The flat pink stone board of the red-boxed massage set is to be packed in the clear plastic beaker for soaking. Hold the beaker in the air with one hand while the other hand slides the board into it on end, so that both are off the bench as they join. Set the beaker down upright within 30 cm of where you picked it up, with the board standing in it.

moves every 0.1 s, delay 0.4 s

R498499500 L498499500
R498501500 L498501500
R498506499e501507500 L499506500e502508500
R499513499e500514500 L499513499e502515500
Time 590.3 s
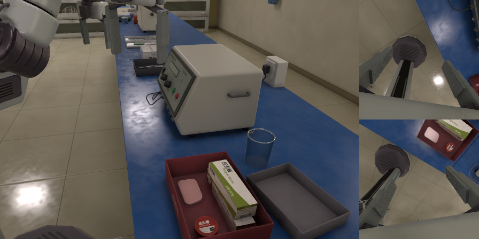C530 R481538380500600500586500448104e446465432 L426561496500600500586500448104e362466480

R499520500e500521500 L499520499e502522501
R499525500e503525502 L498525499e502524502
R498527500e504527503 L498528500e503526502
R498525499e502525501 L498525500e502525501
R498524499e501524501 L499524500e502525501
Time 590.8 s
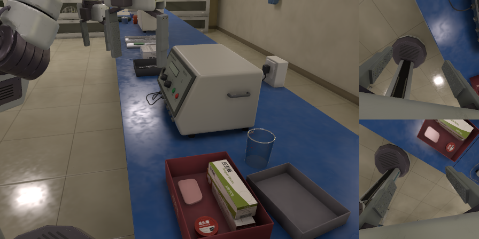C530 R481540380500600500586500448104e446468432 L426564496500600500586500448104e363468481

R498522499e501524501 L498522499e502524501
R498522500e501524501 L498522499e502524501
R498521500e500523501 L499521500e501523500
R498521500e500523501 L499521500e502523500
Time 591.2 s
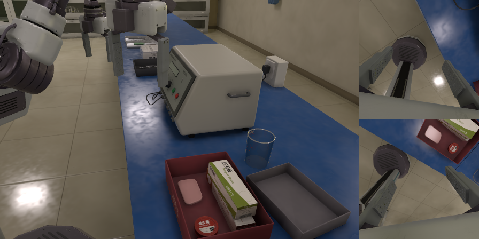C530 R481551380500600500586500448104e447478433 L426574496500600500586500448104e363478481

R499521499e500522500 L499521500e501523500
R499521499e500522500 L498521499e501523500
R499521499e500523500 L498522499e501524500
R498522500e500524501 L498523499e501524500
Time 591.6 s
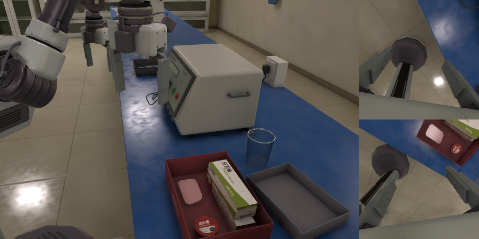C530 R481560380500600500586500448104e447487433 L426584496500600500586500448104e363487481

R498520500e499523500 L499520500e501524500
R498515500e496520498 L499514500e499521498
L499507500
hold
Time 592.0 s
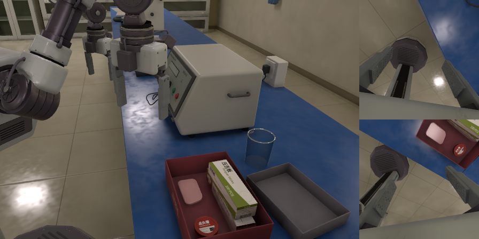C530 R481568380500600500586500448104e447496433 L426591496500600500586500448104e363496481

hold
R499501500
hold
hold
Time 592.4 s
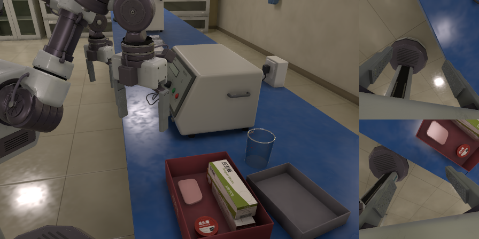C530 R481575380500600500586500448104e446503432 L426599496500600500586500448104e362503480

R505505500500495500462e502500498
R512512500500489500500e505501496
R519518500500484500500e512505496
R522520500500482499500
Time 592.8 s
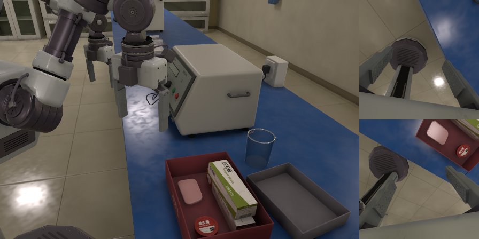C530 R481575380500600500586500448104e446503432 L426599496500600500586500448104e362503480

R523521501500481499500
R523522501500481499500e517506494
R522522501500481499500e516506493
R523522500500481499500e519509493
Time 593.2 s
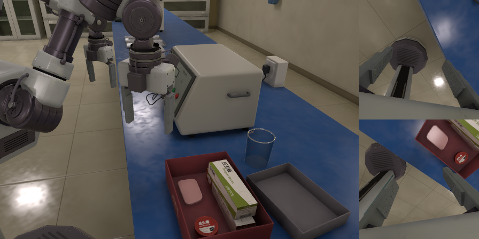C530 R486579380499600500591500459088e448503431 L426599496500600500586500448104e362503480

R523523500500481500500
R524524501500481500500
R522524501500482499500
R520523501500483499500
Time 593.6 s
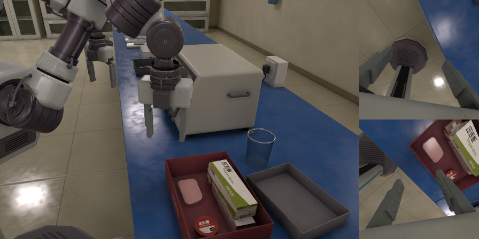C530 R495588381500600500599500485066e455506429 L426599496500600500586500448104e362503480

R516521500500486499500
R513518500500489499500
R507511500500494499500
hold
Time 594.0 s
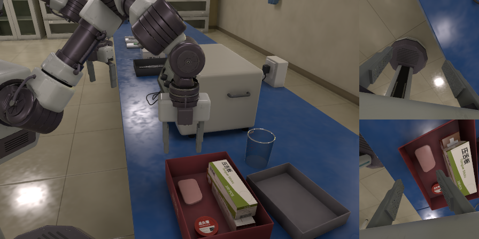C530 R505598381499600500599501510066e465512427 L426599496500600500586500448104e362503480

hold
hold
hold
hold
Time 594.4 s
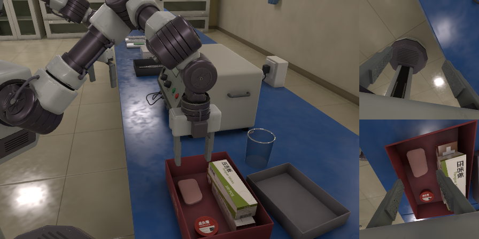C530 R511605381500600500597500526066e471517426 L426599496500600500586500448104e362503480

R498498499
R497498499
hold
hold
hold
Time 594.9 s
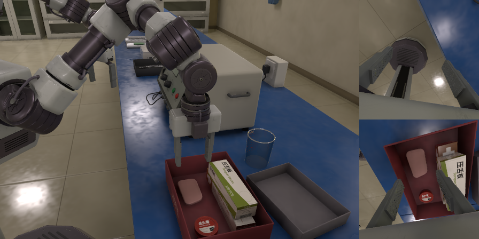C530 R511605381500600500597500526066e471517426 L426599496500600500586500448104e362503480

R498513500500499500500
R497527500
R497539499
R499541499
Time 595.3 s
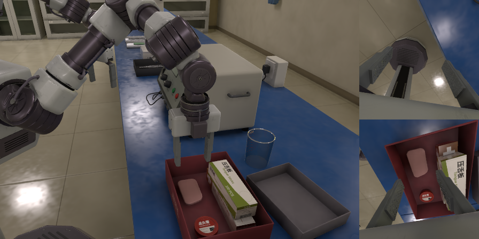C530 R510605381500600500597500526066e471517427 L426599496500600500586500448104e362503480

R499539499
R498533500
R498525500
R498518500
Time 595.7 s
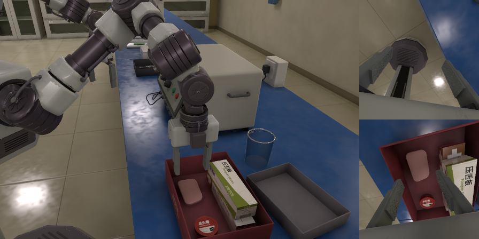C530 R510614381500600500596500527066e475522428 L426599496500600500586500448104e362503480

R499510500
R499504500500500500484
R499501499
hold
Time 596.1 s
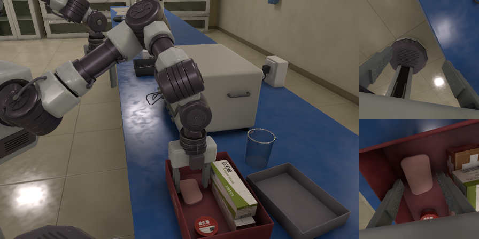C530 R510628381500600500596500527066e481531429 L426599496500600500586500448104e362503480

R499500500
hold
hold
hold
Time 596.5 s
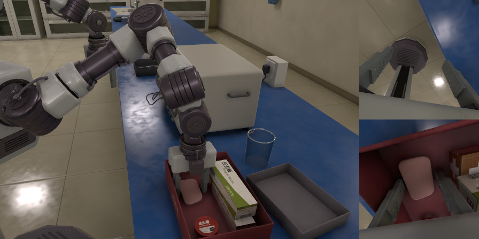C530 R510631381500600500596500527063e482533429 L426599496500600500586500448104e362503480

hold
R498487500 L506500490497501495460
R498473500 L515499480494503490460
R499457499 L521498472491504486460
R498448500 L524497469489504485460
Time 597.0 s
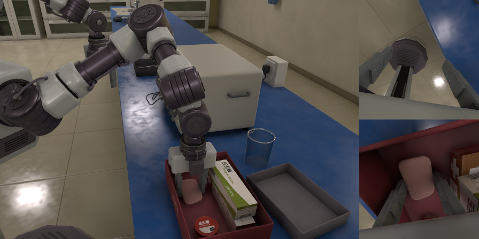C530 R510632381500600500596500527053e482533429 L426599496500600500586500448104e362503480

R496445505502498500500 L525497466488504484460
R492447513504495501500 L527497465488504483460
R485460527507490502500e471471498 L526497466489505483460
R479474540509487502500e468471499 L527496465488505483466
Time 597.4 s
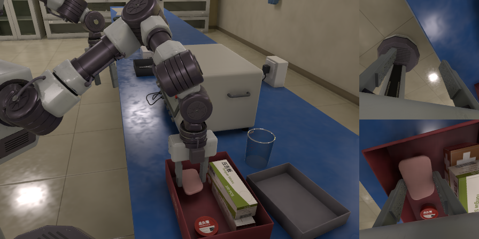C530 R510620381500600500596500527053e478528429 L433599488513599491583484446085e359504485

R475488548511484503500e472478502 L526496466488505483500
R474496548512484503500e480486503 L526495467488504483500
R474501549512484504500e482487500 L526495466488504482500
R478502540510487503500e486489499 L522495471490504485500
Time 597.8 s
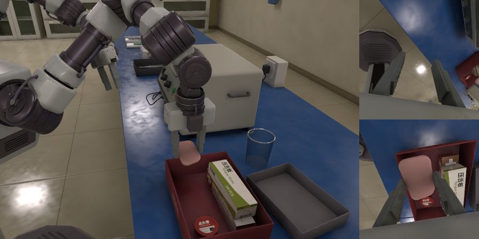C530 R506602389498600506593499536053e468515428 L444598475533591475573459445049e357508494

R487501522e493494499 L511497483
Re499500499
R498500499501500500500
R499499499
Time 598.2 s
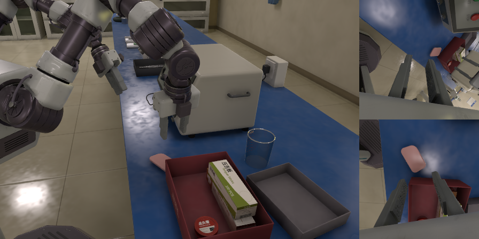C530 R496601408491598520584497554050e458508429 L454596462550576460558436450028e359515503

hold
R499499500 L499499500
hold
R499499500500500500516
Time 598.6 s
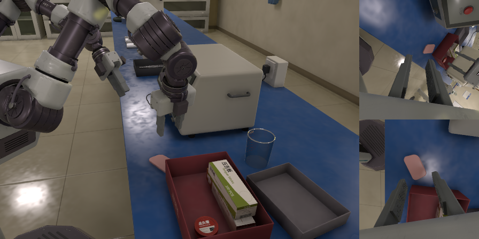C530 R494601411489597523582495558050e455506428 L456596459553573457554432451028e360518505

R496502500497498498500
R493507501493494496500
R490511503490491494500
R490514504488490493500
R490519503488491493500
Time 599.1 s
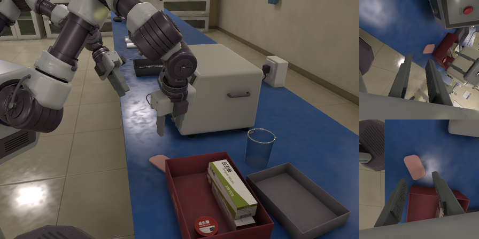C530 R495601411489597523582495557052e455506428 L456596459553573457554432451028e360518505

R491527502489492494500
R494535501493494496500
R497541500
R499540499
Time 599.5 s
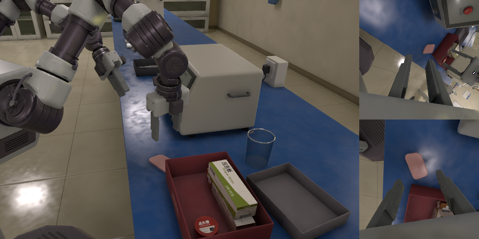C530 R492605412495599511575497566066e451511441 L456596460553573457554432451028e360518505

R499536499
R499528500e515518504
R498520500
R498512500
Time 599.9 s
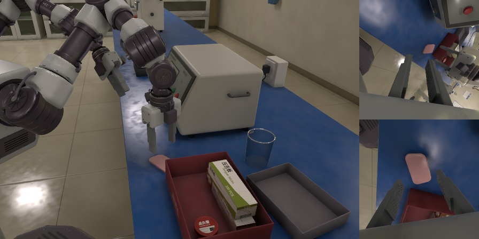C530 R490618413500600500569500572066e451521453 L456596459553573457554432451028e360518505

R499506500500500500483
R499502500
R499501500
hold
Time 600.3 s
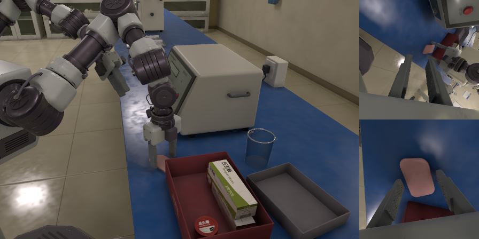C530 R490631413500600500569500572066e458529455 L456596459553573457554432451028e360518505

hold
hold
R499501499
hold
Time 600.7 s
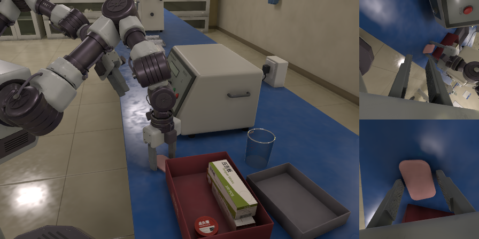C530 R490632413500600500569500572066e459530455 L456596459553573457554432451028e360518505

hold
R499487499 L504498492497501496500
R499473500 L511497483494502492500
R498458504503500501500 L517496475492503488500
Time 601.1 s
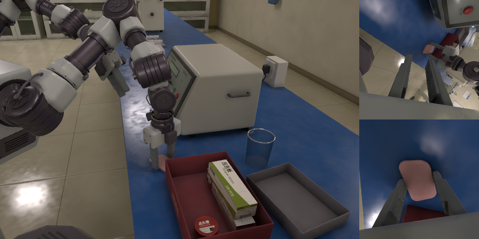C530 R490633413500600500569500572053e459530455 L456596459553573457554432451028e360518505

R496451509506500503500 L520495471491504486500
R495452514511500506500 L522495469490504485500
R494459519515500509500 L524495468490504485500
R494469521516500510500e503471459 L525497468490503485500
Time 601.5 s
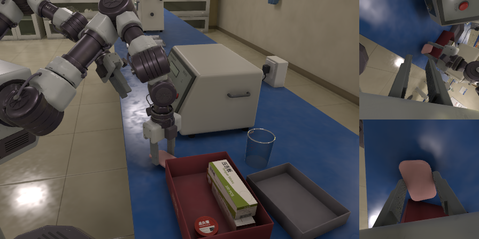C530 R490626413500600500569500572053e456527454 L460595455557567452549426454028e361521506

R494476520515500509500e505474458 L525499469491503487500
R495482517513500507500e505479462 L521501473493502491500
R496487513510500505500e505486469 L516502479496501494500
R497493508506500503500 L509502488
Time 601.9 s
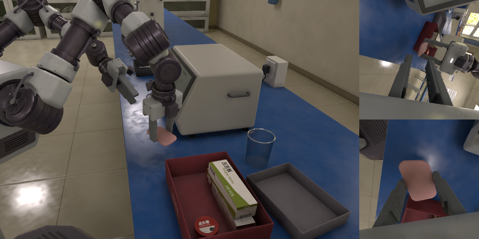C530 R488609419491598516570495572053e451514445 L469594443565548442530413462028e369531510

hold
R498498501
hold
hold
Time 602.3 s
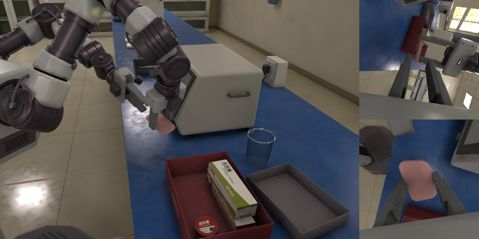C530 R487603425483594530570491570053e452505431 L477594434568536437520407468028e378542509

hold
hold
L498499499
hold
hold
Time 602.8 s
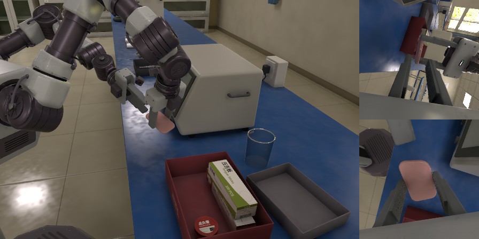C530 R487602426481593532570490570053e452504429 L478595433569535437519407468028e379543509

L498499499
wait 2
L506502493
L513506486501500500500
L517509482
L517509483501500501500e519506481
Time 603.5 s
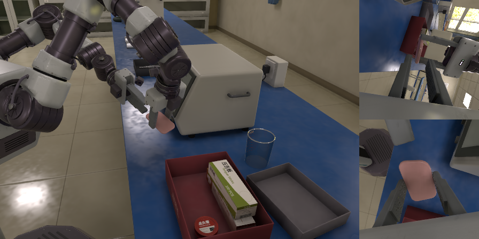C530 R487603426481593532570490570053e452504429 L478595433569535437519407468028e379543509

L514507486
L510505489
L505502493
hold
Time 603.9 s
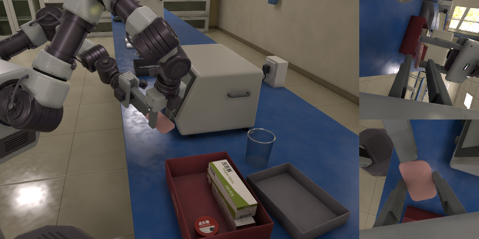C530 R487603426481593532570490570053e452504429 L482597429569536437519407468028e384545505

hold
L498499500501500500472
hold
L499499499
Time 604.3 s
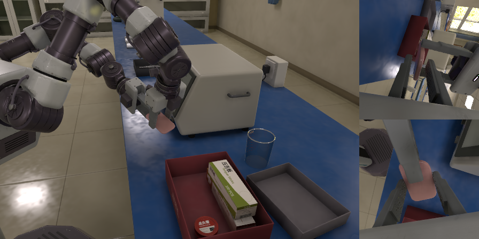C530 R487603426481593532570490570053e452504429 L487600424568537437520408467028e389547500

hold
hold
hold
hold
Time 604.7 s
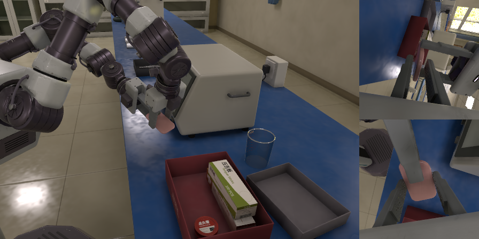C530 R487602426481593532570490570053e452504429 L487599424568537437520408467021e389546500

hold
hold
hold
hold
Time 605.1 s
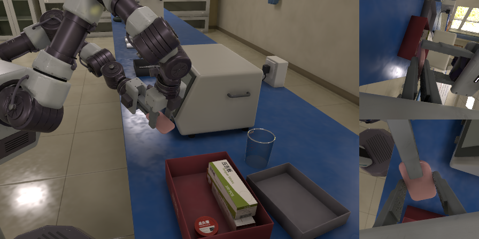C530 R487602426481593532570490570053e452504429 L488600424568538437520408466007e389546499

hold
L498498500
hold
hold
R499500499500500500511
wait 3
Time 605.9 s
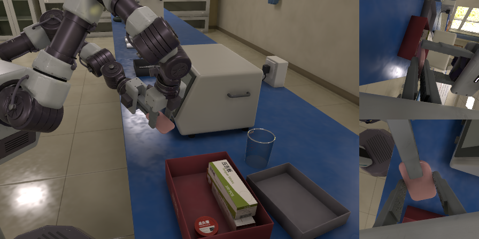C530 R487602426481593532570490570053e452504428 L488600424568538437520408466007e389546500

R500491497500501499536 L495497504500499500500
R504477492501502499500 L488493511499499501500
R509470489502506499500 L482488517499497504500
R515473490505512499500 L479485519499495508500
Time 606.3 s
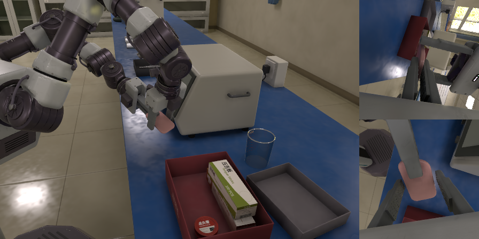C530 R487603425481593532570490570064e452505428 L487599424568538437520408467007e389546500

R518484493507516499500 L481484518499492510500
R519494495508518499500 L484486517499491512500
R518500498508519499500 L486488515499491512500
R517502499508519499500 L487488514499491512500
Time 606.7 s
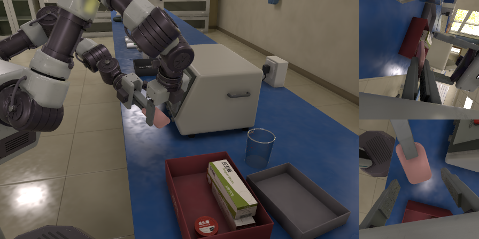C530 R489595423484593534574488566090e450501424 L483596429569539439524408468007e385543503

R516502499508519498500 L486487514499491512500
R516502498507518498500 L486487513499491512500
R517501498507519498500 L486487513499491512500
R518501498508519498500 L486488514499491512500
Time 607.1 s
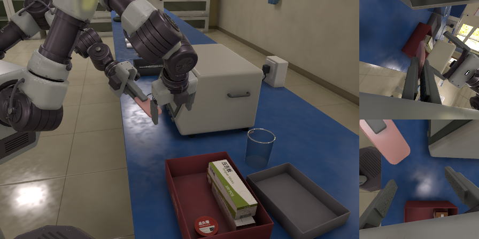C530 R497592421495588547588482544100e452499414 L477591435569549446542413474007e377533504

R517502497508519498500e505500486 L487488514499491512500
R517501497508518499500 L487488513499491512500
R517501497507518499500 L486488513499491512500
R518501497507519499500 L485488513499490512500
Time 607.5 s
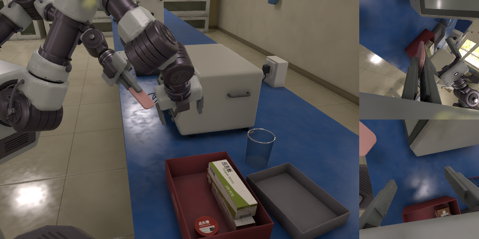C530 R504593421510583555596477518100e454499409 L472587441566559454558421482007e371524502

R518501497507519498500 L485487514499490512500
R518500497508519498500e511507505 L485487514499491512500
R517500496508518498500e513509509 L486488513499491512500
R518501496508518498500 L486488513499491512500
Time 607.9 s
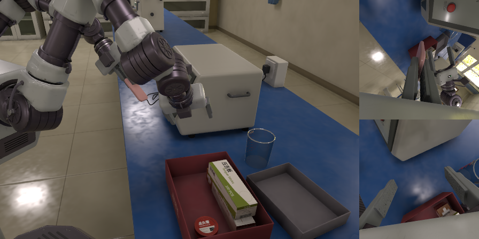C530 R512595420525577559596475491100e456499404 L467582446561569461572432491007e366518499

R518501496508518498500 L485488512499491512500
R518500496508519499500 L484486512499491511500
R517499496507519499500 L484487513499491512500
R517499496507519498500 L484487513498491512500
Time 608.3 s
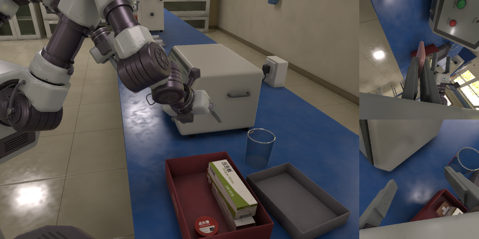C530 R519595419542570558590476464100e459501405 L461578452553578467583444503007e362512496

R518500496507519498500 L485488513498491512500
R518500496508518498500 L485487513499491512500
R518500495508518498500 L485487513499491512500
R517500495508519499500 L484487512499491512500
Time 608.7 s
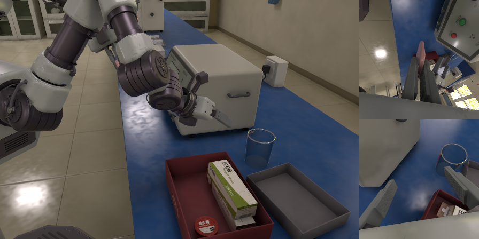C530 R527596417557563552578480440100e461503407 L456573457544585471590459515007e359508493

R516499496507519499500 L484488512499491512500
R516499496507519498500 L485487512499491511500
R516500495507518498500e501513532 L486488511499492510500
R516500494507518499500 L488490508500493509500
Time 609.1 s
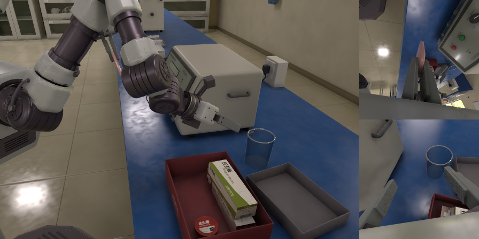C530 R534596416569558544562485423100e464506412 L451568461534590473593472525007e358506489

R514499495507516499500 L489492506500495508500
R511499497506513499500e496511527 L491493505500496506500
R507499498504509499500e495502512 L493495504499497504500
Re496499504
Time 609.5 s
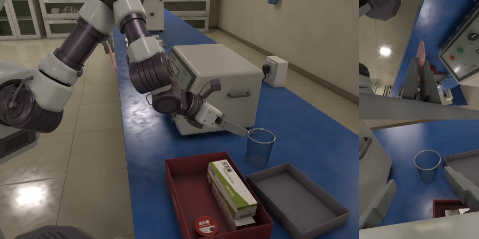C530 R542597414580552529537494407100e464510423 L445563466522594475592488538007e359503484

R499498498500502499500
hold
hold
hold
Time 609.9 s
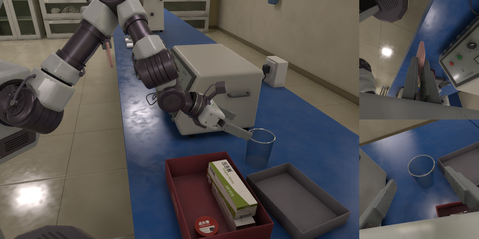C530 R547597413585550519522501402100e462514433 L442561468516596475590496543007e360502480

hold
hold
L498500500
hold
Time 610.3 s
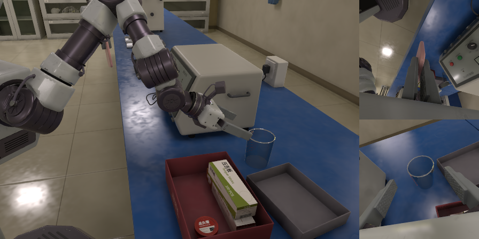C530 R547597413585549518521500402100e462514433 L442561468516596475590496543007e360502480

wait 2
R506507500e503482460
R514514502e509477434
R520517505e516487434 L499499498
R524523505e525508455 L499500498501500500500
R530529508e533522466 L499500501
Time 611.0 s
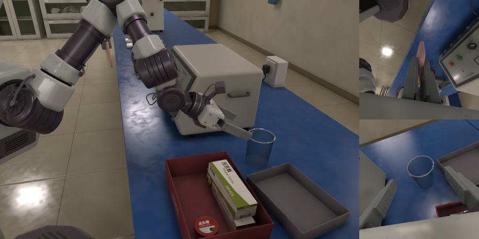C530 R547597413585549518521500402100e462514433 L442561468516596475590496543007e360502480

R533532508e535529477
R531530506e532531485
R525524504e526528492
R517517503e519522496
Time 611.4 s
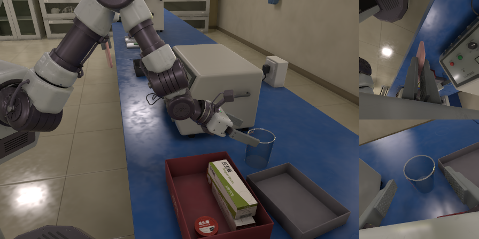C530 R554604414585549518521500402100e468509410 L442561468516596476590496543007e360502480

R509509501
hold
hold
R499499500500500500469
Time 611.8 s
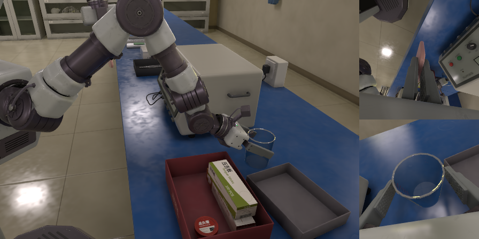C530 R567616417585550518521500402100e480520403 L442561468516596476590496543007e360502480

hold
hold
hold
hold
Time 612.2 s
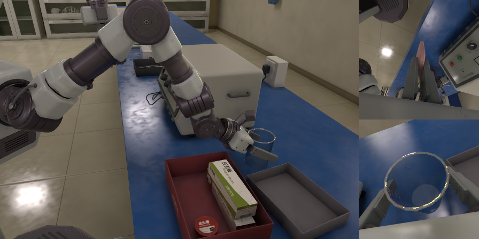C530 R569619418585550518521500402100e482523402 L442561468516596476590496543007e360502480

hold
hold
hold
hold
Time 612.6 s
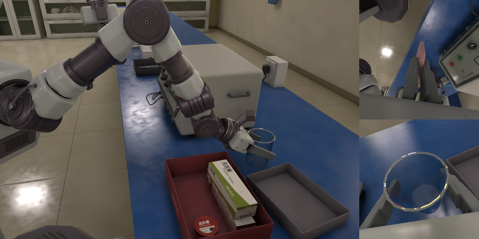C530 R570619418585550518521500402078e483523403 L442561468516596476590496543007e360502480

hold
R499486500
R498472500500499500500
R494456500500498500500e477473491
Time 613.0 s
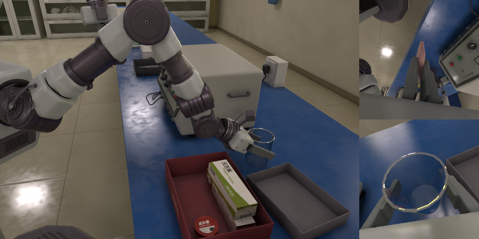C530 R569619418585550518521500402077e483523403 L442561468516596476590496543007e360502480

R486451501499495500500e471469489
R473454502498489501500e468469494
R462464503497484501500e469473501
R455475504497481501500e475480501
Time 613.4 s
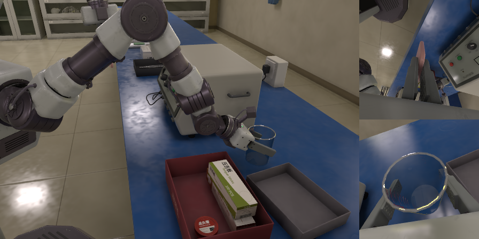C530 R570614418585550518521500402077e480519402 L442561468516596476590496543007e360502480

R452483505497480501500e481486497
R451488505497480501500e485489494
R451490505497479502500e488492495
R451490504497479502500e490494497
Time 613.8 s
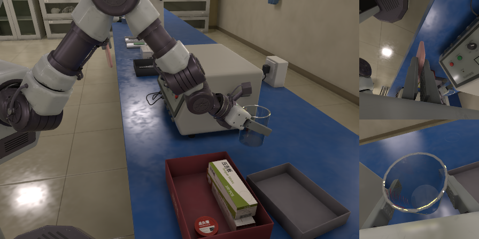C530 R563599418582551526531498405077e467507400 L442561468516596476590496543007e360502480

R451490504497479502500e491495500
R450491504497480501500e493496502
R449491504497480501500e493496503
R449491503497479502500e490494497
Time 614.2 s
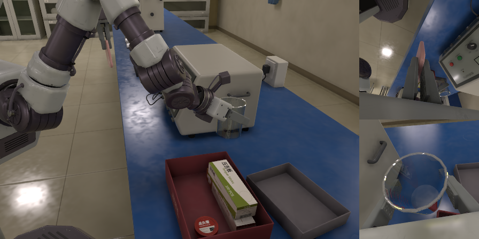C530 R544593420572554544554495416077e459501398 L442561468516596476590496543007e360502480

R449491503497479502500e485492491
R450492505497479502500e482492490
R451494509497480502500
R453498516497479502500
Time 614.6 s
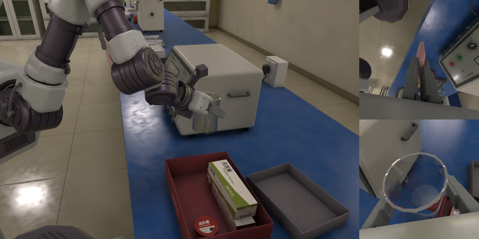C530 R523588421555557560577492436077e455498399 L442561468516596476590496543007e360502480

R455501522497479502500
R457504527496479502500
R459506530496480502500e495499519
R459506531496480502500
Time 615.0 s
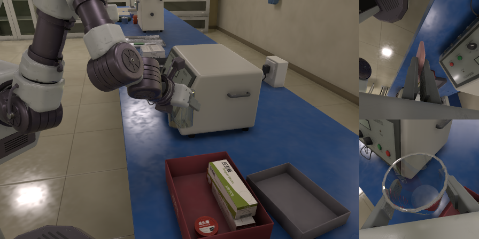C530 R504585423536561570591492460077e447495395 L442561468516596476590496543007e360502480

R459506531497480502500
R459505531497479502500
R460505530497480502500e495502525
R460505529497480502500e492501521
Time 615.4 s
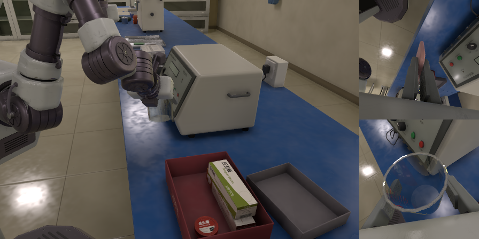C530 R489586431517565574598493484077e443493401 L442561468516596476590496543007e360502480

R460505529497480501500e491502522
R460505529497480501500e491504527
R461505528497481501500
R463505526497482502500
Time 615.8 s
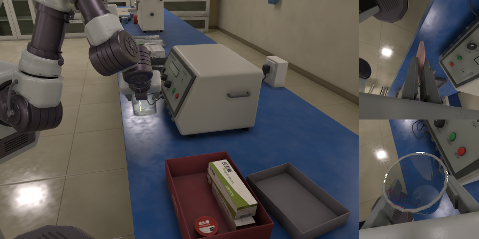C530 R471589445492569572599495515077e441494411 L442561468516596476590496543007e360502480

R467504524498483502500
R473503519498486501500
R480502514499490501500e495503510
R487500507500494500500e498500500
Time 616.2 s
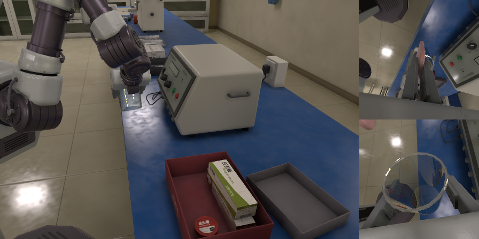C530 R456591457473572564591498541077e436495421 L442561468516596476590496543007e360502480

hold
hold
hold
hold
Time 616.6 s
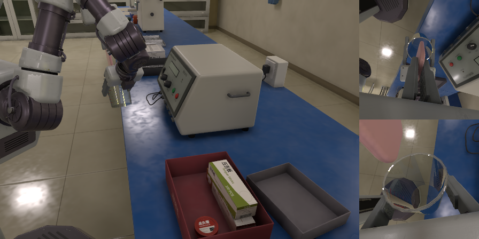C530 R445593465459573555581502558077e432497430 L442561469516596476590496543007e360502480

L502512494
L505524489
L507534486501500500500
L507535488
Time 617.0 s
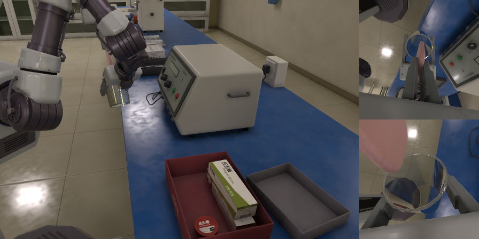C530 R444593465458573555580501560077e432497429 L442561468516596476590496543007e360502480

L505537489
L504535491
L503532492
L503527493
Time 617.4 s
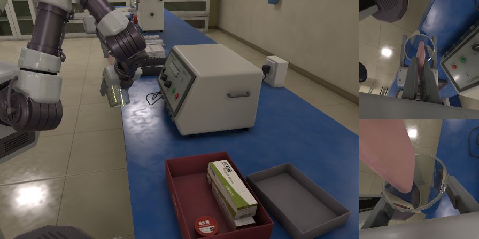C530 R444593465458573555580501560077e432497429 L444569465516596476590496543007e363505482

L502521494
L501516495
L500508497
L499503499500500500511
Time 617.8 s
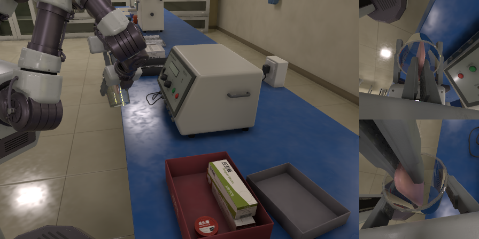C530 R444593465458573555580501560077e432497429 L447582462516596477590495543007e368510486

hold
hold
hold
R499499500
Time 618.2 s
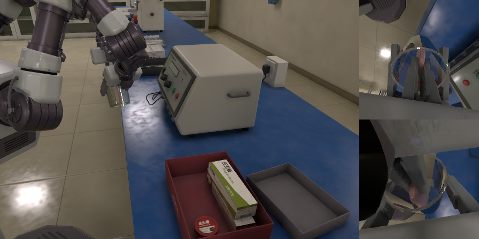C530 R444593465458573555580501560077e432497429 L448591460516596477590495543007e371513488

hold
hold
L497486502
R500499498500501500500 L494472506
R506498493500504500500 L492457510
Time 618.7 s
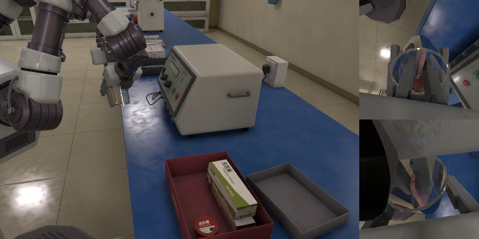C530 R444593465458573554580501560077e432497429 L448591460516596477590496543018e371513488

R515496487501509499500 L490451511
R526494479502514499500 L491449511
R533494473503518498500 L491452510500500500540
R538493470503520498500e513494466 L492459509500500500540
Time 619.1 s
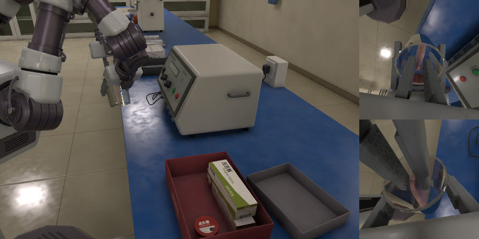C530 R445593465459573555581502559077e432497429 L447584461516596477590495543018e369511487

R539493469503521498500 L493467507500500500540
R539493469503521498500 L495481504500500500535
R539493469503521498500 L497493502
R540493468503521498500e513502483
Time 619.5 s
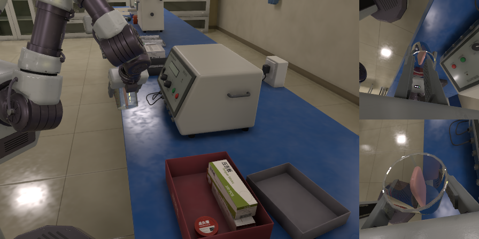C530 R456592457472571564591499542077e436495421 L444565466516596477590495543022e363504481

R541492467503521498500e513503485 L499500500
R540493467503521498500e511503482
R539492468504521498500
R539493468503521498500
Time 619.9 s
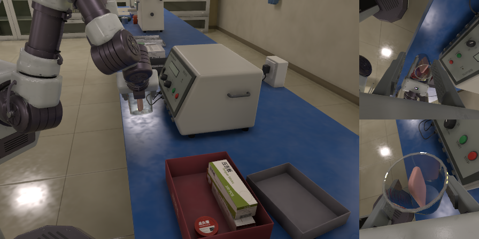C530 R469589446490569572598496518077e439493408 L443558467516596477590495543052e361501477

R540494469503521498500
R543497474503521498500
R545499480504521498500e515506493
R547503488503521498500e519508501
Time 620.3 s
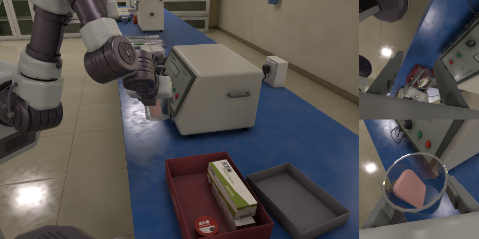C530 R488586432515565575599493486077e444494401 L443559467516596476590495543060e361501477

R549506493503521498500e522511509
R549508496503521498500e524513516 L498499500
R549508497504521498500
R550508497504522498500
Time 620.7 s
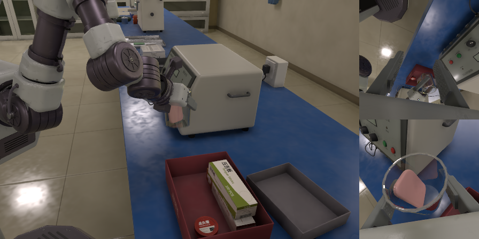C530 R506586423537561570591493458077e448495396 L443559467516596477590495543060e361501477

R549508497503521498500
R549508497503521498500
R549508497503521498500
R548509497503521498500e515520534
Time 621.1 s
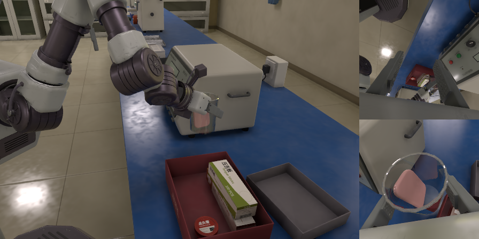C530 R526589421556557559575494434077e457500401 L443559468516596477590495543060e361501477

R547510497503521497500e513521534
R538510497503518497500e511521531
R528511497502513498500e510519524
R522512497502511499500e507501486
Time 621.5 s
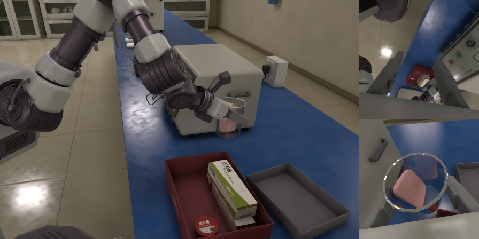C530 R543593420570555546557496418077e464507413 L443559467516596477590495543060e361501477

R521512498502510499500e507490448
R519519499502509499500e515497437
R517530499501508500500e525515450
R511537501500506500500e529525470
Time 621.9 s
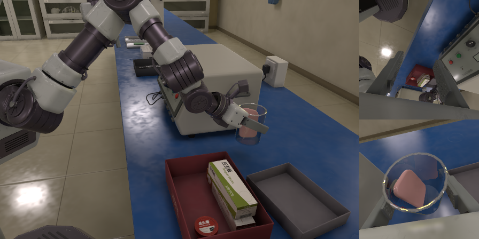C530 R560597419581551529535498406077e469514424 L443559468516596477590495543060e361501477

R504535502
R499528502
R497518501
R497510500
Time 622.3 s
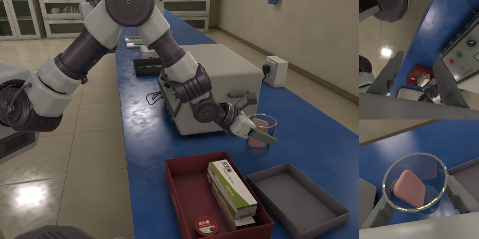C530 R568606417584550520523500403077e475514403 L442558467516596477590495543060e361501477

hold
hold
hold
R499500500500500500511
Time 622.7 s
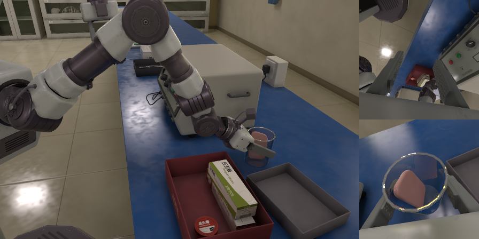C530 R570618418585550518521500402077e482522401 L443559468516596477590495543060e360501478

hold
hold
hold
R498497500500500500512
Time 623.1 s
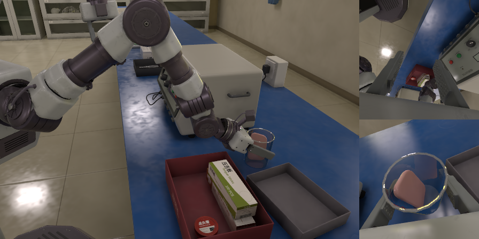C530 R569619418585550518521500402077e483523401 L443559467516596477590495543060e361501477

R492491498
R483483497
R473473495
R466467493e472470499
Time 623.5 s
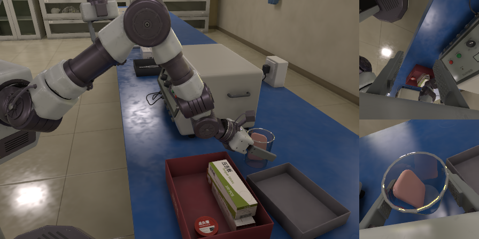C530 R569619418585550518521500402089e483523401 L443559467516596477590495543060e361501477

R464465492e467469510
R464466492e465471521
R469470494e468478527
R474475495e473484527
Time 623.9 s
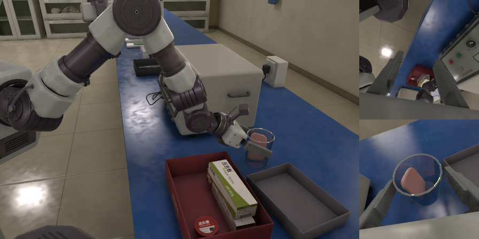C530 R563612417585550518521500402100e478517400 L443559467516596477590495543060e360501477

R483484496e483492521
R492492498e494498511
Re500501503
hold
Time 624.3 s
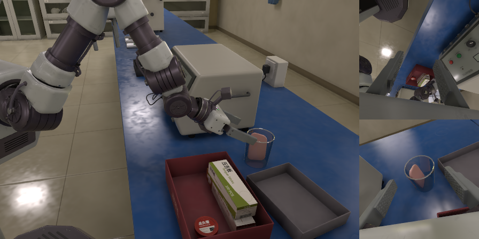C530 R549600414585550518521500402100e464505405 L443559467516596477590495543060e361501477

hold
hold
hold
hold
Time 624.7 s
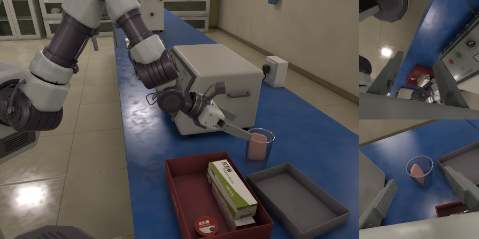C530 R547597413585550518521500402100e460503410 L443559467516596477590495543060e361501477

R499499499
hold
hold
hold
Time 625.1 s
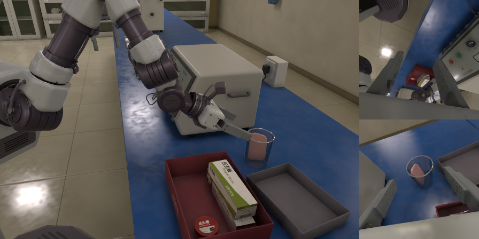C530 R547597413585550518521500402100e459503410 L443559467516596477590495543060e361501477

hold
hold
hold
hold
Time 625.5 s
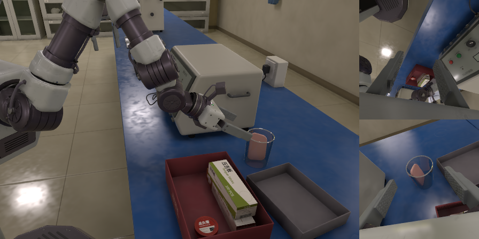C530 R547597413585550518521500402100e459503410 L443559467516596477590495543060e361501477

hold
hold
hold
hold
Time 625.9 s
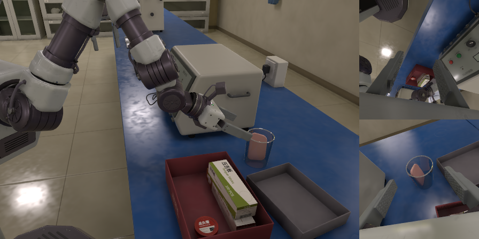C530 R547597413585550518521500402100e459503410 L443559467516596477590495543060e361501477

done
